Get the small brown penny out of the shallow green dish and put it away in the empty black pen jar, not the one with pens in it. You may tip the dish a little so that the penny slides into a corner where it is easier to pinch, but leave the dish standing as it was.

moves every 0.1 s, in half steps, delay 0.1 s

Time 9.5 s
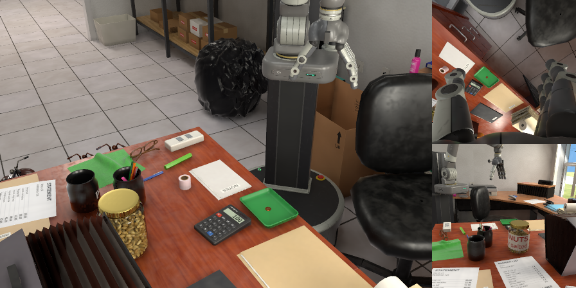C530 R578621558500600500596500472152t500408676i530590678m500590678r470590678e570525653

hold
Ri500503499r500503499
Ri500513494r500513494
Ri500520490r500520490
Ri500528482r500528482
Ri500522485r500522485
Ri500515489r500515489
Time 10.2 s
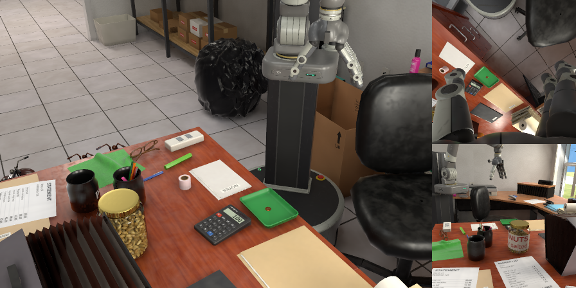C530 R578621558500600500596500472152t500407676i530613666m500590678r470613666e570525653

Ri500508494r500508494
R500500500
Rt500501500m500499500
R495502494500510500500t500509500m500491500
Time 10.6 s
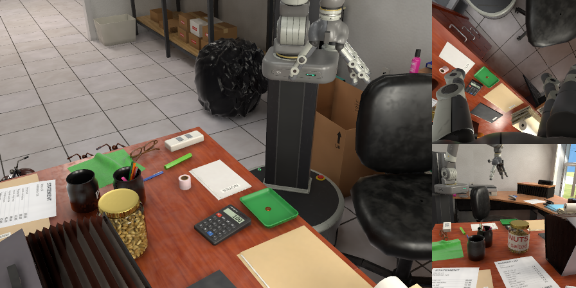C530 R578621558500600500596500472152t500407676i530624658m500590678r470624658e570525653

R488506486500526500500t500512500m500488500
R475514471500546500500t500511500m500489500
R465522459500564500500t500509499m500490499
R459528451500574500500t500508499m500489499
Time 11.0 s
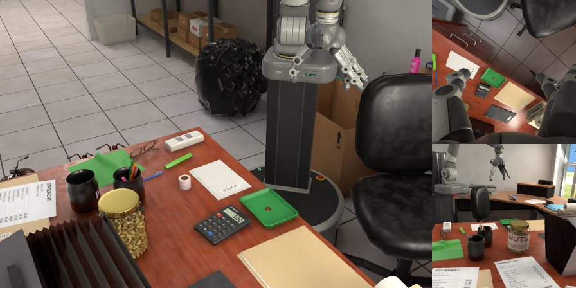C530 R574623554500600500585500448135t500419676i530624658m500577679r470624658e570526650

R456530448500578500500t500507500m500489500
R456532448498576499500t500507500m500488500
R455534450498576499500t500507500m500487500
R457536451498576499500t500507500m500488500
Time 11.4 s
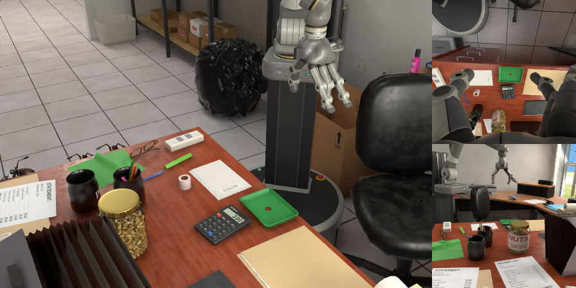C530 R563631541500600501535501406110t500428676i530623658m500562678r470624658e567532635

R459538449497576501500t500508500m500488500
R459542451499576502500t500508500m500488499
R460544454498576499500t500509499m500488494
R462548454498576499500t500510500m500488489
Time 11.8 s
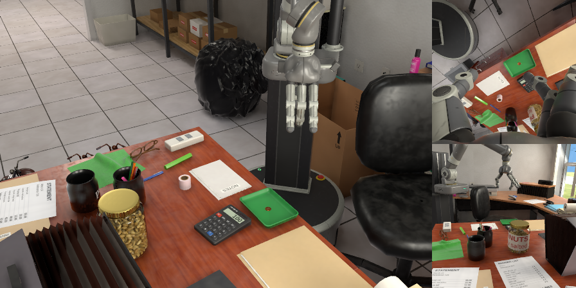C530 R553640531500600501476501403087t500437676i530623658m500547676r470624658e566540623

R463550457497576501500t500510500m500487484
R465552459497576501500t500510500m500489487
R466554460498576499500t500510499m500489492
R468558463498576499500t500511493m500490498
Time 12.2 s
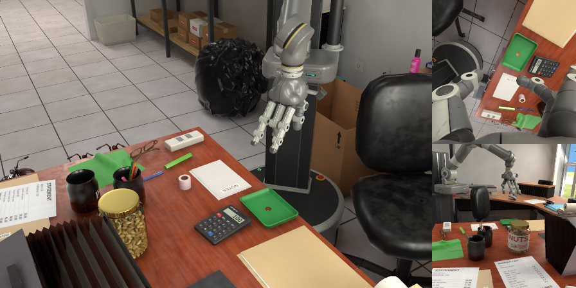C530 R545651522500600501426501433061t500447676i530623658m500532660r470624658e566549612

R471560466497576501500t500512488m500495499
R474562469497576501500t500512484m500495500
R476564469497576501500t500513487
R475568471497576501500t500510492
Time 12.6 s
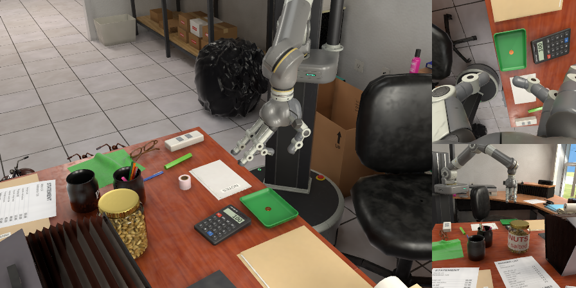C530 R539665514500600501401500485038t500463661i530623658m500525660r470623658e567561602

R479570474498576499500t500507497
R481568479498576499500t500505500
R483566482497576501500t500505501
R488562486497576501500t500504500i500501499m500499499r500501499
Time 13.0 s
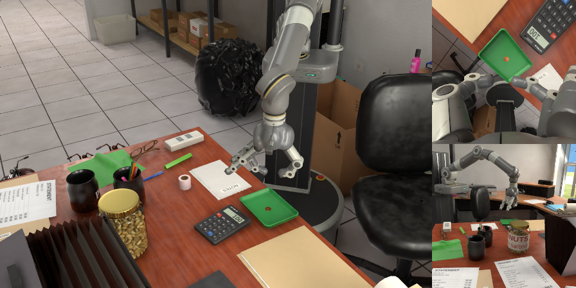C530 R535680510500600501410500543030t500471658i530623658m500524660r470623658e568573594

R491554489497576501500t500505499i500499501m500495498r500499501
R492544491499570502500t500501499i500501499m500498499r500501499
R494536492500556500500t500503499i500499501m500494498r500499501
R495528494498538499500t500500501i500502498m500503502r500502498
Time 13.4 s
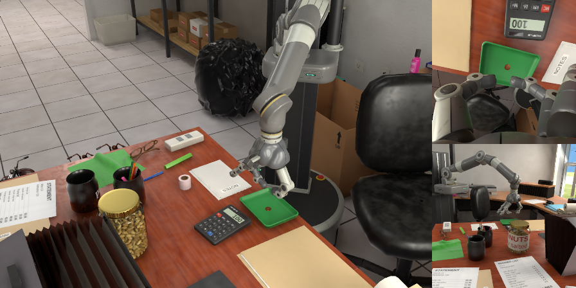C530 R533691507500600501443499582023t500474657i530623659m500521659r470623659e570582590

R497518497498520499500t500500501
R500510500500508500500m500504502
R499504502499502502500i500503497r500503497
hold
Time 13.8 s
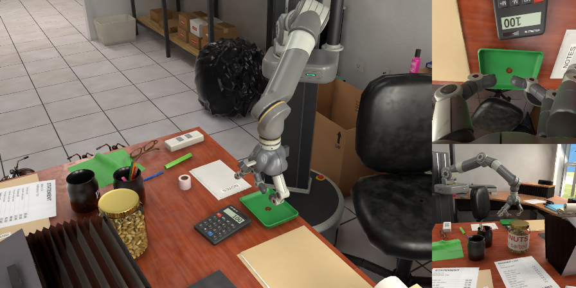C530 R532694507500600500452500588025t500474658i530622659m500523660r470622659e570584589

R500498500500500500500
hold
hold
R501504509
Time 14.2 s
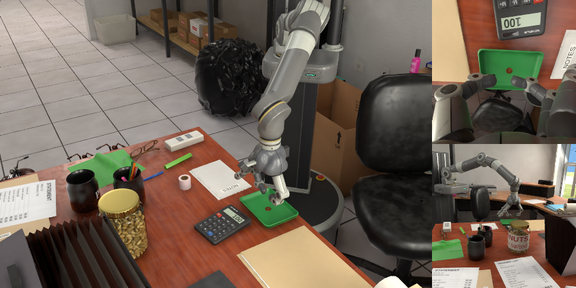C530 R532694507500600500452500588026t500474658i530622659m500523660r470622659e570584589

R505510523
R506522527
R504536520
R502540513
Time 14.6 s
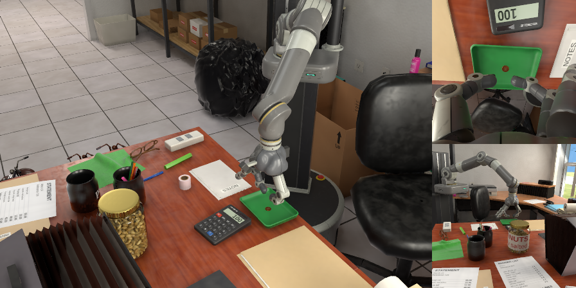C530 R533698512500600500452500588026t500474658i530622659m500523660r470622659e572582590

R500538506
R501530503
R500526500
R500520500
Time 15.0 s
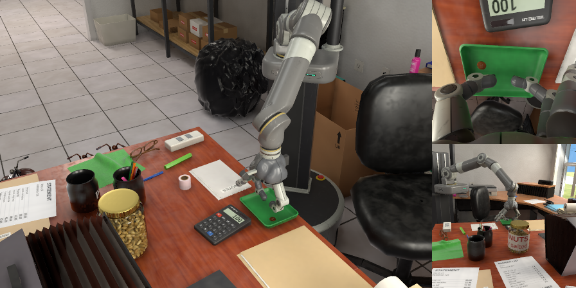C530 R534706512500600500452500588026t500474658i530622659m500523660r470622659e571586588

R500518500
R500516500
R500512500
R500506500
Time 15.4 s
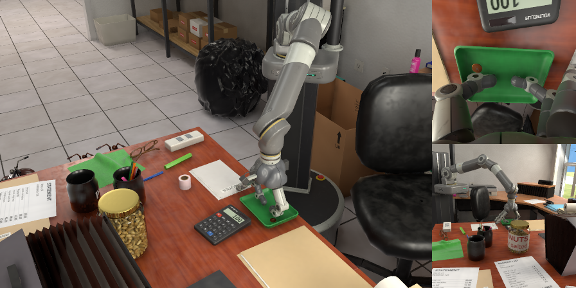C530 R534709512500600500452500588026t500474658i530622659m500523660r470622659e571588588

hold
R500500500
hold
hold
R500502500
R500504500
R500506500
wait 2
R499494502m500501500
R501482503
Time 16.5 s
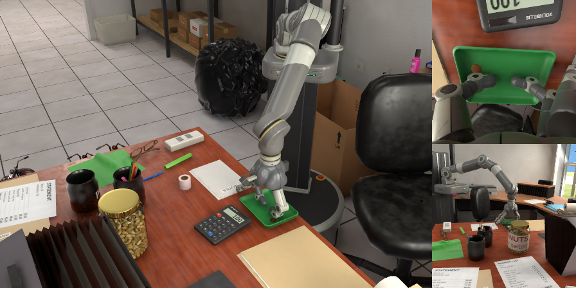C530 R534710512500600500452500588025t500474658i530622659m500523660r470622659e571588588

R504468501
R509460505
R516460509
R520464510m500499500
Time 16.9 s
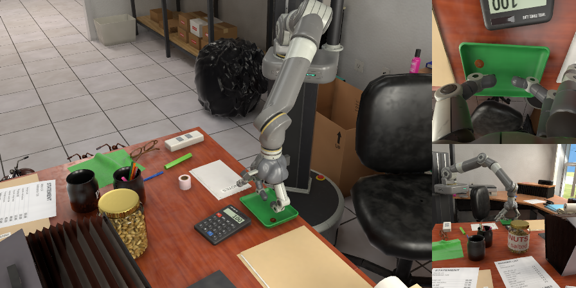C530 R535702513500600500452500588027t500474658i530622659m500524660r470622659e573582590

R524474510
R524484512
R515492507
hold
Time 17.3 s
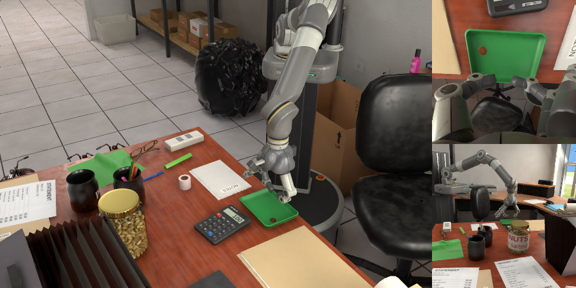C530 R540698515500600500452500588026t500474658i530622659m500523660r470622659e576577592

R500500500
hold
R499498497497500501500
R501490477490500505500
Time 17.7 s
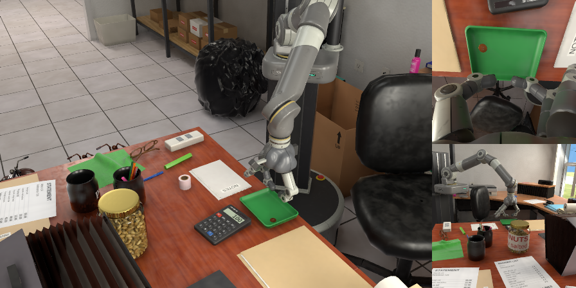C530 R540697515500600500452500588026t500474658i530622659m500523660r470622659e577577592

R506482456481500507500
R510478434476498509500
R512480422476498511500
R514482414476498511500
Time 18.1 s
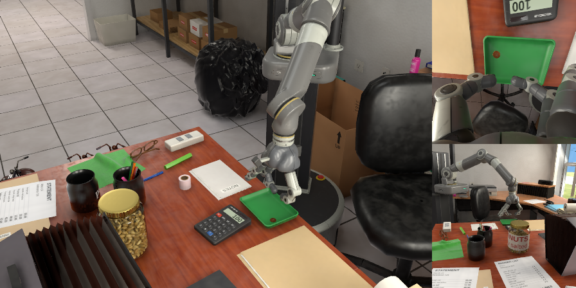C530 R541694504494599486451509587026t500474658i530622659m500523660r470622659e580577592

R514484416476498511500
R515488419474496509500
R517490419474496511500
R516498421476496511500
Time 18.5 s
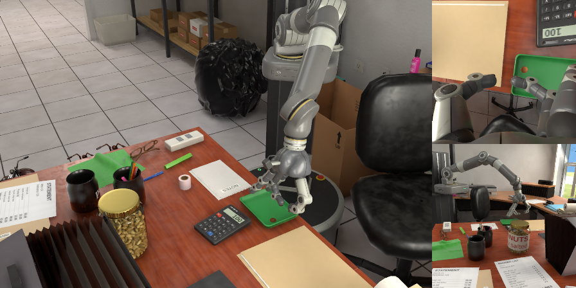C530 R544690485487594469448520583026t500474658i530622659m500523660r470622659e584583590

R519504426476494511500
R516512450476494509500
R512516476479496508500
R507520492486498506500
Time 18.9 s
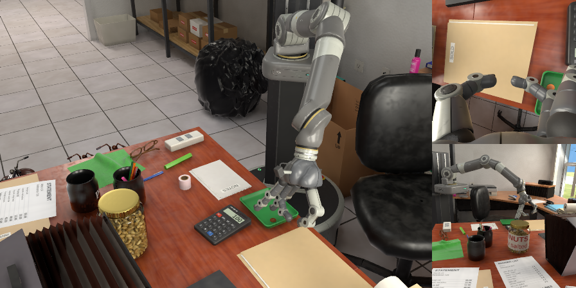C530 R547692472482587454443529577026t500474658i530622659m500523660r470622659e587588589

R503522499
R500520500
R499514502
R498508512
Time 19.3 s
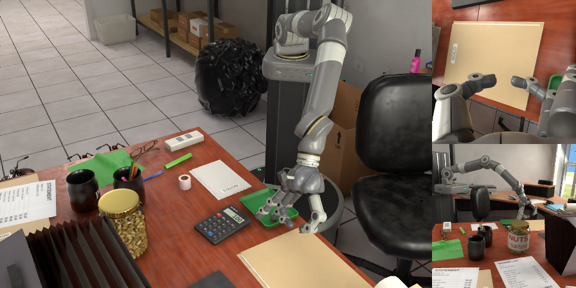C530 R548696471480584450442531575026t500474658i530622659m500523660r470622659e587590588

R497504524
R494500532r500503497
R494500532
R493502529r500504496
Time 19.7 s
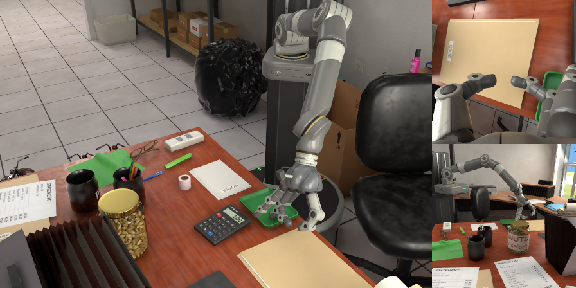C530 R547696476480584450442531575026t500474658i530622659m500523660r470622660e587584590

R495500528
R495500530r500505495
R493500527
R497496516r500505494
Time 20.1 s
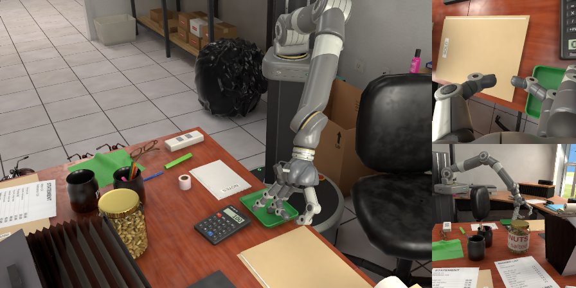C530 R546696483480584450442531575026t500474658i530622659m500523660r470622660e586578592

R498490506503500499500r500506494
R494482505508502496500r500504495
R489474509513504493500r500503497
R481476528519504491500r500502498
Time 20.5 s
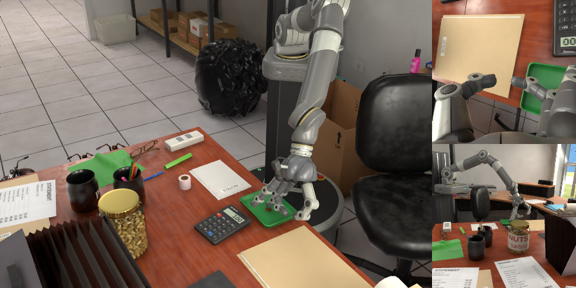C530 R545694485481586453443529577026t500474658i530622659m500523660r470622659e586577593

R470486547527506488500
R466500561531506487500
R466514567531506487500
R469524572531504487500
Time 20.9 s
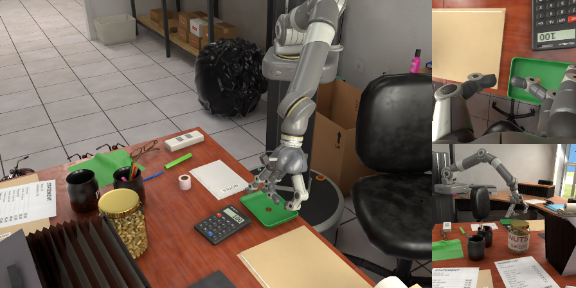C530 R539692496488595472449518584026t500474658i530622659m500523660r470621660e581575593

R473528571532502485500
R478532558532502485500
R485532539531502487500
R493520521521500492500
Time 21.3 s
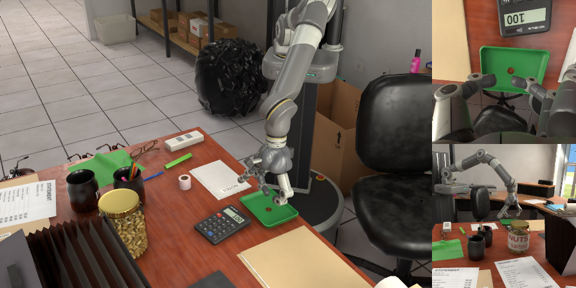C530 R534698510498600494452504588026t500474658i530622659m500523660r470621660e573580590

hold
hold
hold
R500524500
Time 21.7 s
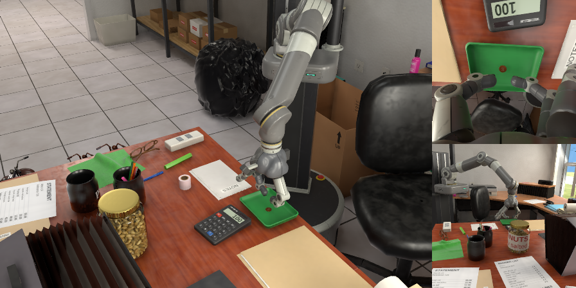C530 R534699512500600500452500588026t500474658i530622659m500523660r470621660e572582590

R500544500
R500542500
R500528500
R500518500
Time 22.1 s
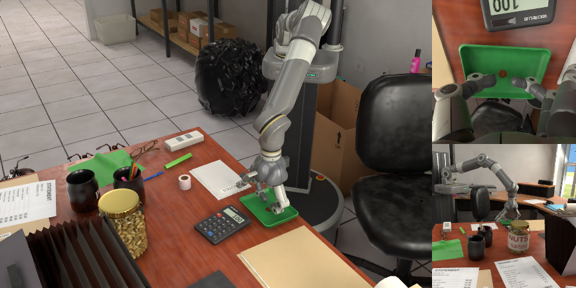C530 R534707512500600500452500588026t500474658i530622659m500523660r470621660e571587588

R500514500
hold
hold
R500500500
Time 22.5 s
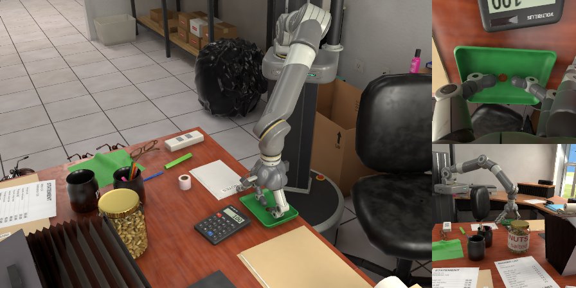C530 R534709512500600500452500588026t500474658i530622659m500523660r470621660e571588587

hold
hold
R500502500
R500504500
hold
R499504502
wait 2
Rt500505500i500503497m500496500
hold
Rm500496500
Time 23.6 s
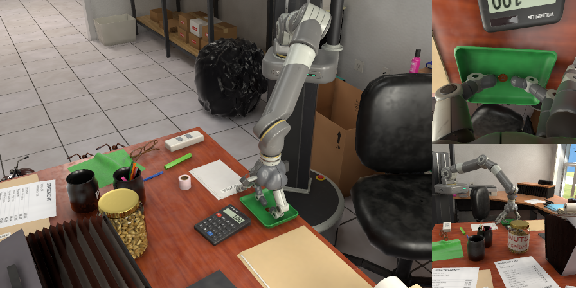C530 R534710512500600500452500588022t500476658i530622660m500522660r470621660e571588587

Rt500503500i500503497m500496500
Rt500503501m500496501
Rm500496501
Rt500503500m500496500
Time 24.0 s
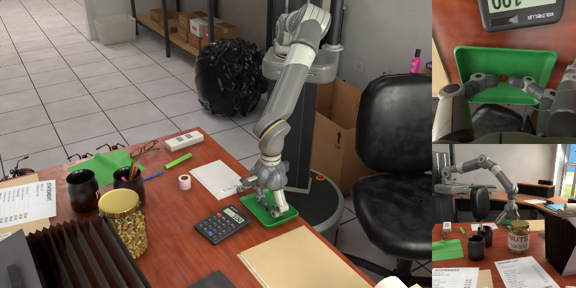C530 R534710512500600500452500588015t500479658i530621660m500517660r470621660e571588587

Rt500504500m500495500
Rt500499500m500499500
Rt500501499i500502498m500496498r500502498
Rt500502498i500498502m500495497r500497502
Rt500503498i500495504r500494505
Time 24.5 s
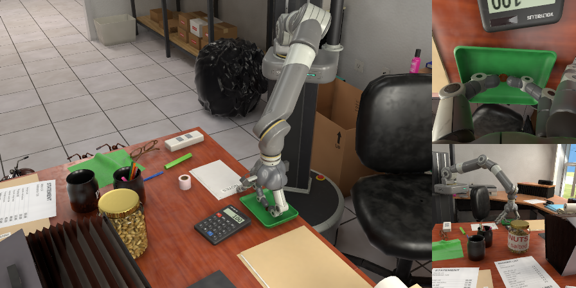C530 R534710512500600500452500588011t500480658i530620661m500515660r470619662e571588587

R500500500i500494505m500495498r500494504
R500492500t500503499i500494504r500497503
R500486500i500495504r500497502
R500482500
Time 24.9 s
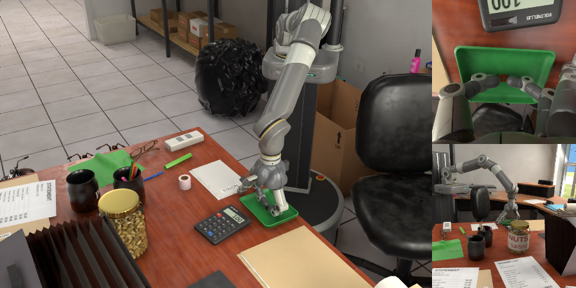C530 R534709512500600500452500588011t500480658i530613666m500515660r470612668e571588587

R500478500i500495503r500498501
R500472500i500498501r500496502
R500464500
R500456500r500495503
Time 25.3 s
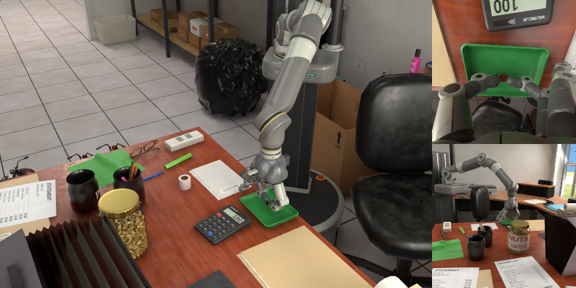C530 R534702512500600500452500588011t500480658i530605672m500515660r470608670e572584589

R500464500r500494503
R500482500
Rr500495502
hold
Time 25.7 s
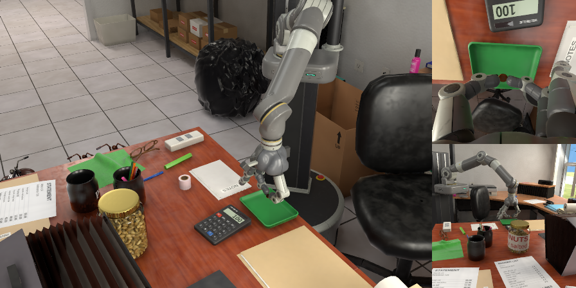C530 R534697512500600500452500588011t500480658i530605672m500515660r470601673e572581590

hold
R491484501
R483464501499500502500
R466442502496498505500
R451428503495496509500
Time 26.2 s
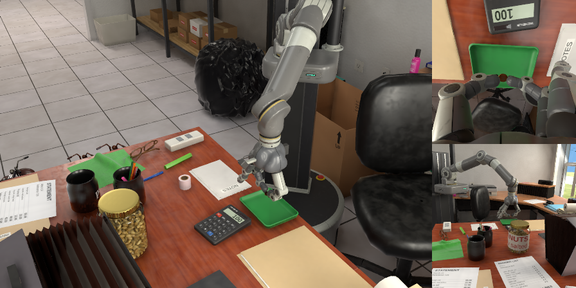C530 R531692512499600500452500588011t500480658i530605672m500515660r470600673e572577592

R435426507494496511500
R424432508494496513500
R414442506492494512500
R410450507492494512500
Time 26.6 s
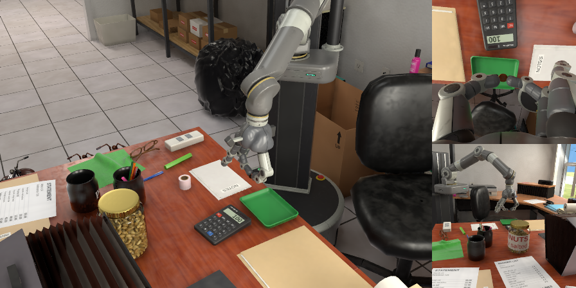C530 R516676514490599494449500586011t500480658i530605672m500515660r470600673e568569596

R403456509491496514500
R403460507491494514500
R401468509491494514500
R399474508491494514500
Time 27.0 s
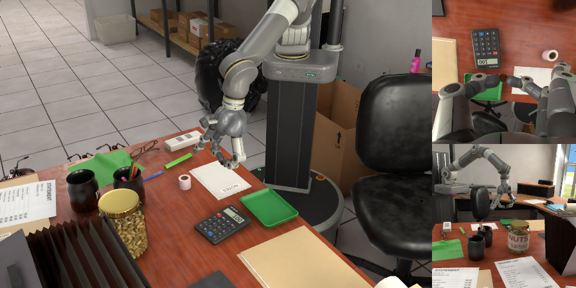C530 R495667516481597488445500583011t500480658i530605672m500515660r470600673e561565599

R399478508489496513500
R397480507489496513500
R396484509489494513500
R396490509489494513500
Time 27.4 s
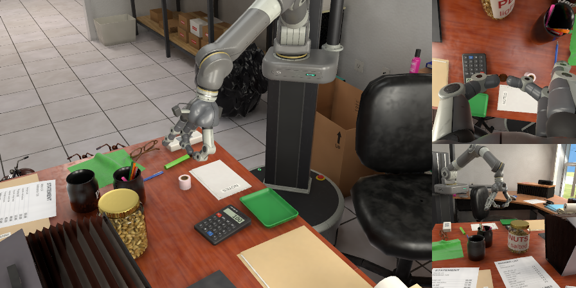C530 R472662518472594480441500581011t500480658i530605672m500515660r470600673e552565601

R396494509489494513500
R395494509489494513500
R395498509489496513500
R395502507488496513500
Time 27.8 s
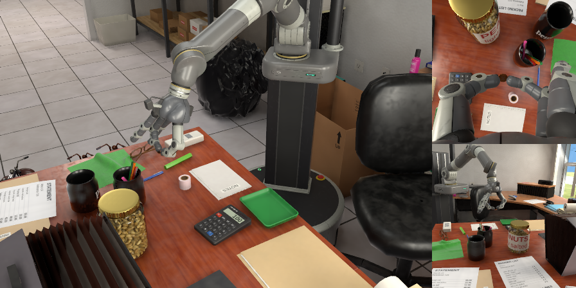C530 R448660520464589472438499578011t500480658i530605672m500515660r470600673e540568603

R395506509488494513500
R395508509488494513500
R396512509488494513500
R396516509488494513500
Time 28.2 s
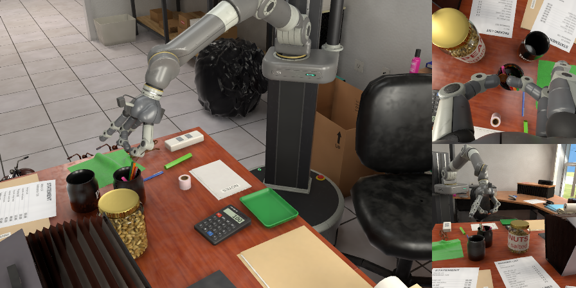C530 R425662522458583464435499576011t500480658i530605672m500515660r470600673e526575607

R397520507486494512500
R399524508488496511500
R412526508491496508500
R429524505492496506500
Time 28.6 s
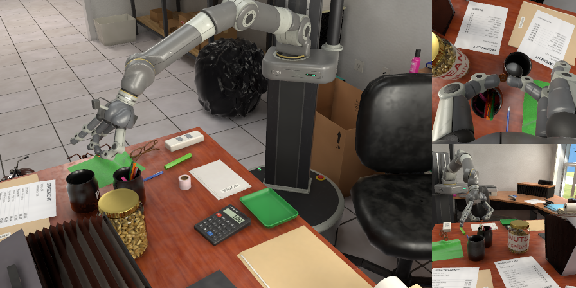C530 R403666524453577457432499573011t500480658i530605672m500515660r470600673e510589612

R449520503
R469514499
R486508498
hold
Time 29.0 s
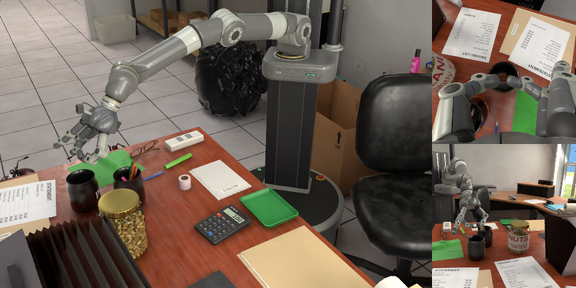C530 R393670525452575454431500572011t500480658i530605672m500515660r470600673e504599614

hold
hold
R495520496
R492540493
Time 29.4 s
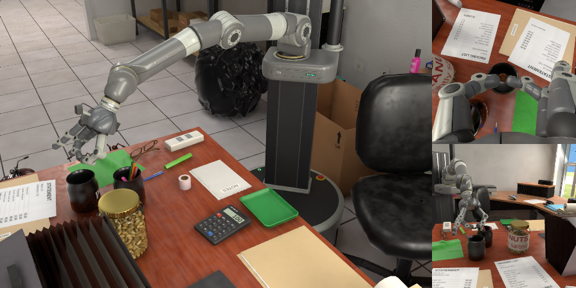C530 R392670525452574454431500572011t500480658i530605672m500515660r470600673e504601614

R491548495
R493538496
R497528497
R499520497
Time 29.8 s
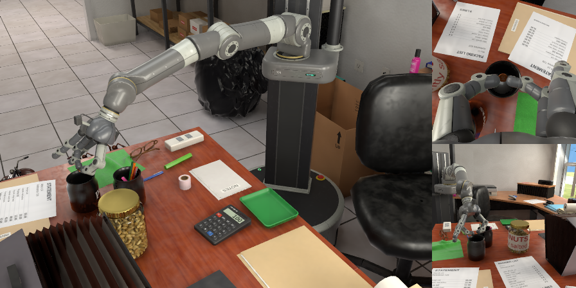C530 R391679524452575454431500572011t500480658i530605672m500515660r470600673e501611614

R498510499
hold
hold
hold
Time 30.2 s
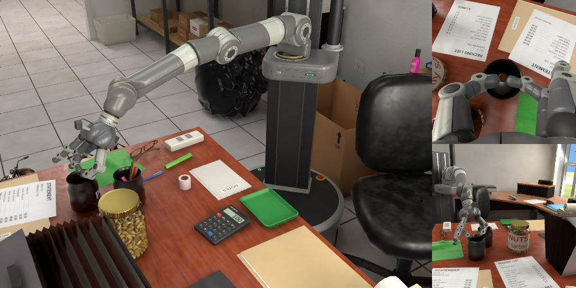C530 R391681523452574454431500572011t500480658i530605672m500515660r470600673e501613615

Ri500505497m500497499
Rt500501500i500502499m500499500
Rt500499500i500500501m500501500
Rt500497500i500499501m500502500
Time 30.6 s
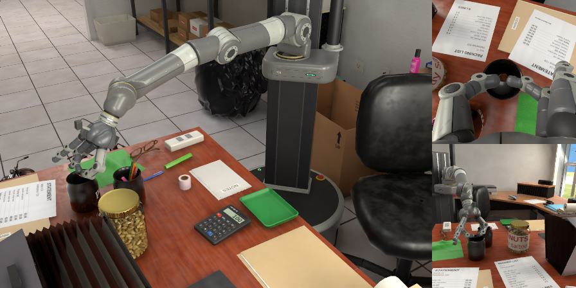C530 R391681523452574454431500572011t500480658i530606671m500515660r470600673e501612615

Rt500496500m500504500
Ri500509494m500505500r500509495
Ri500510493r500516490
Ri500516489m500503500r500518488
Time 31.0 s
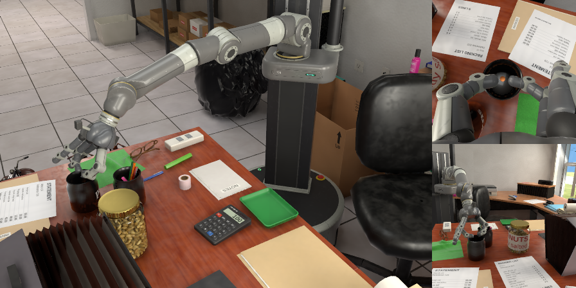C530 R391681523452574454431500572019t500477658i530605672m500519660r470604671e501612615

Ri500512491r500515489
Rr500510493
Ri500512490r500505496
Rr500503498
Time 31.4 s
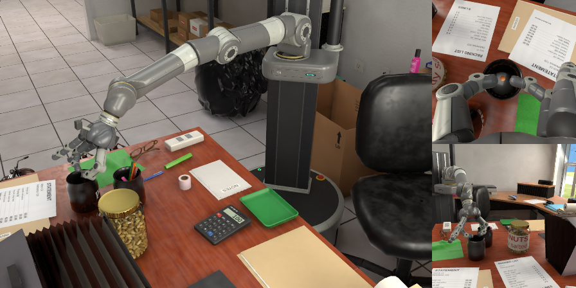C530 R391681523452574454431500572021t500476658i530615665m500521660r470623658e501612615

hold
hold
R502476501t500492500m500508500
R502448501t500486502m500516504
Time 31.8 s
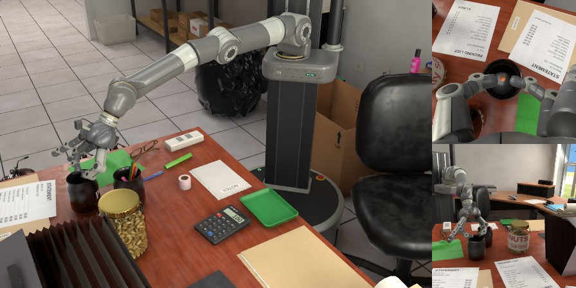C530 R390680523452574454431500572023t500475658i530624658m500522660r470624657e501611614

R502424501t500483510m500524517
R503420503t500476517m500519515
R503420503t500481515m500513511
R505426504m500507504
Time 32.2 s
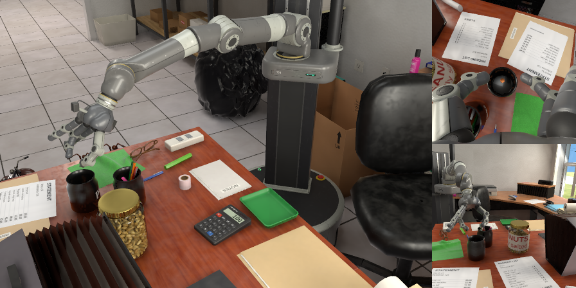C530 R391663524452574454431500572071t500452672i530624657m500546676r470624657e503600615

R503444503
R501464503
R502484501
R500494500
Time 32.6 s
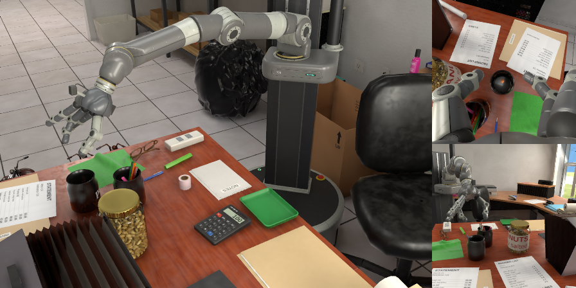C530 R392654524452574454431500572081t500446676i530624657m500551678r470624657e504596615

hold
hold
hold
hold
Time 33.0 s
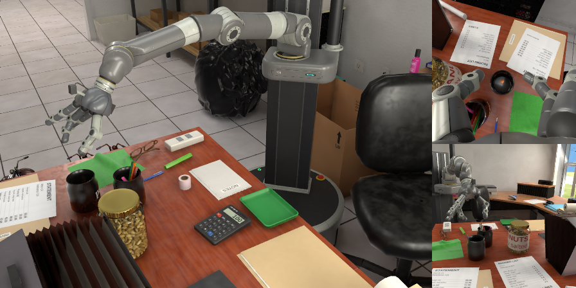C530 R391654524452574454431500572080t500447676i530624657m500551678r470624657e504596615

hold
hold
hold
hold
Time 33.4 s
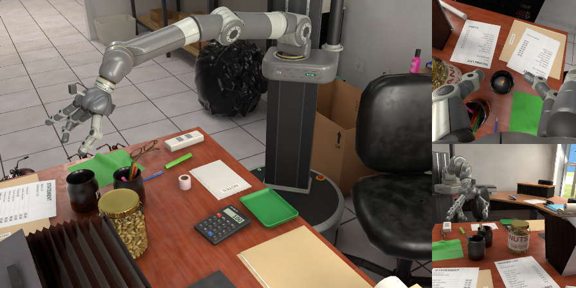C530 R391654524452574454431500572080t500447676i530624657m500551678r470624657e504596615

hold
hold
hold
hold
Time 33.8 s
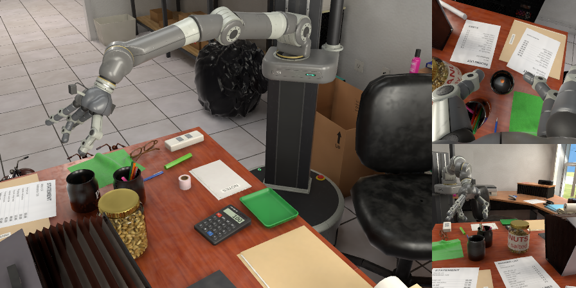C530 R391654524452574454431500572080t500447676i530624657m500551678r470624657e504596615

done
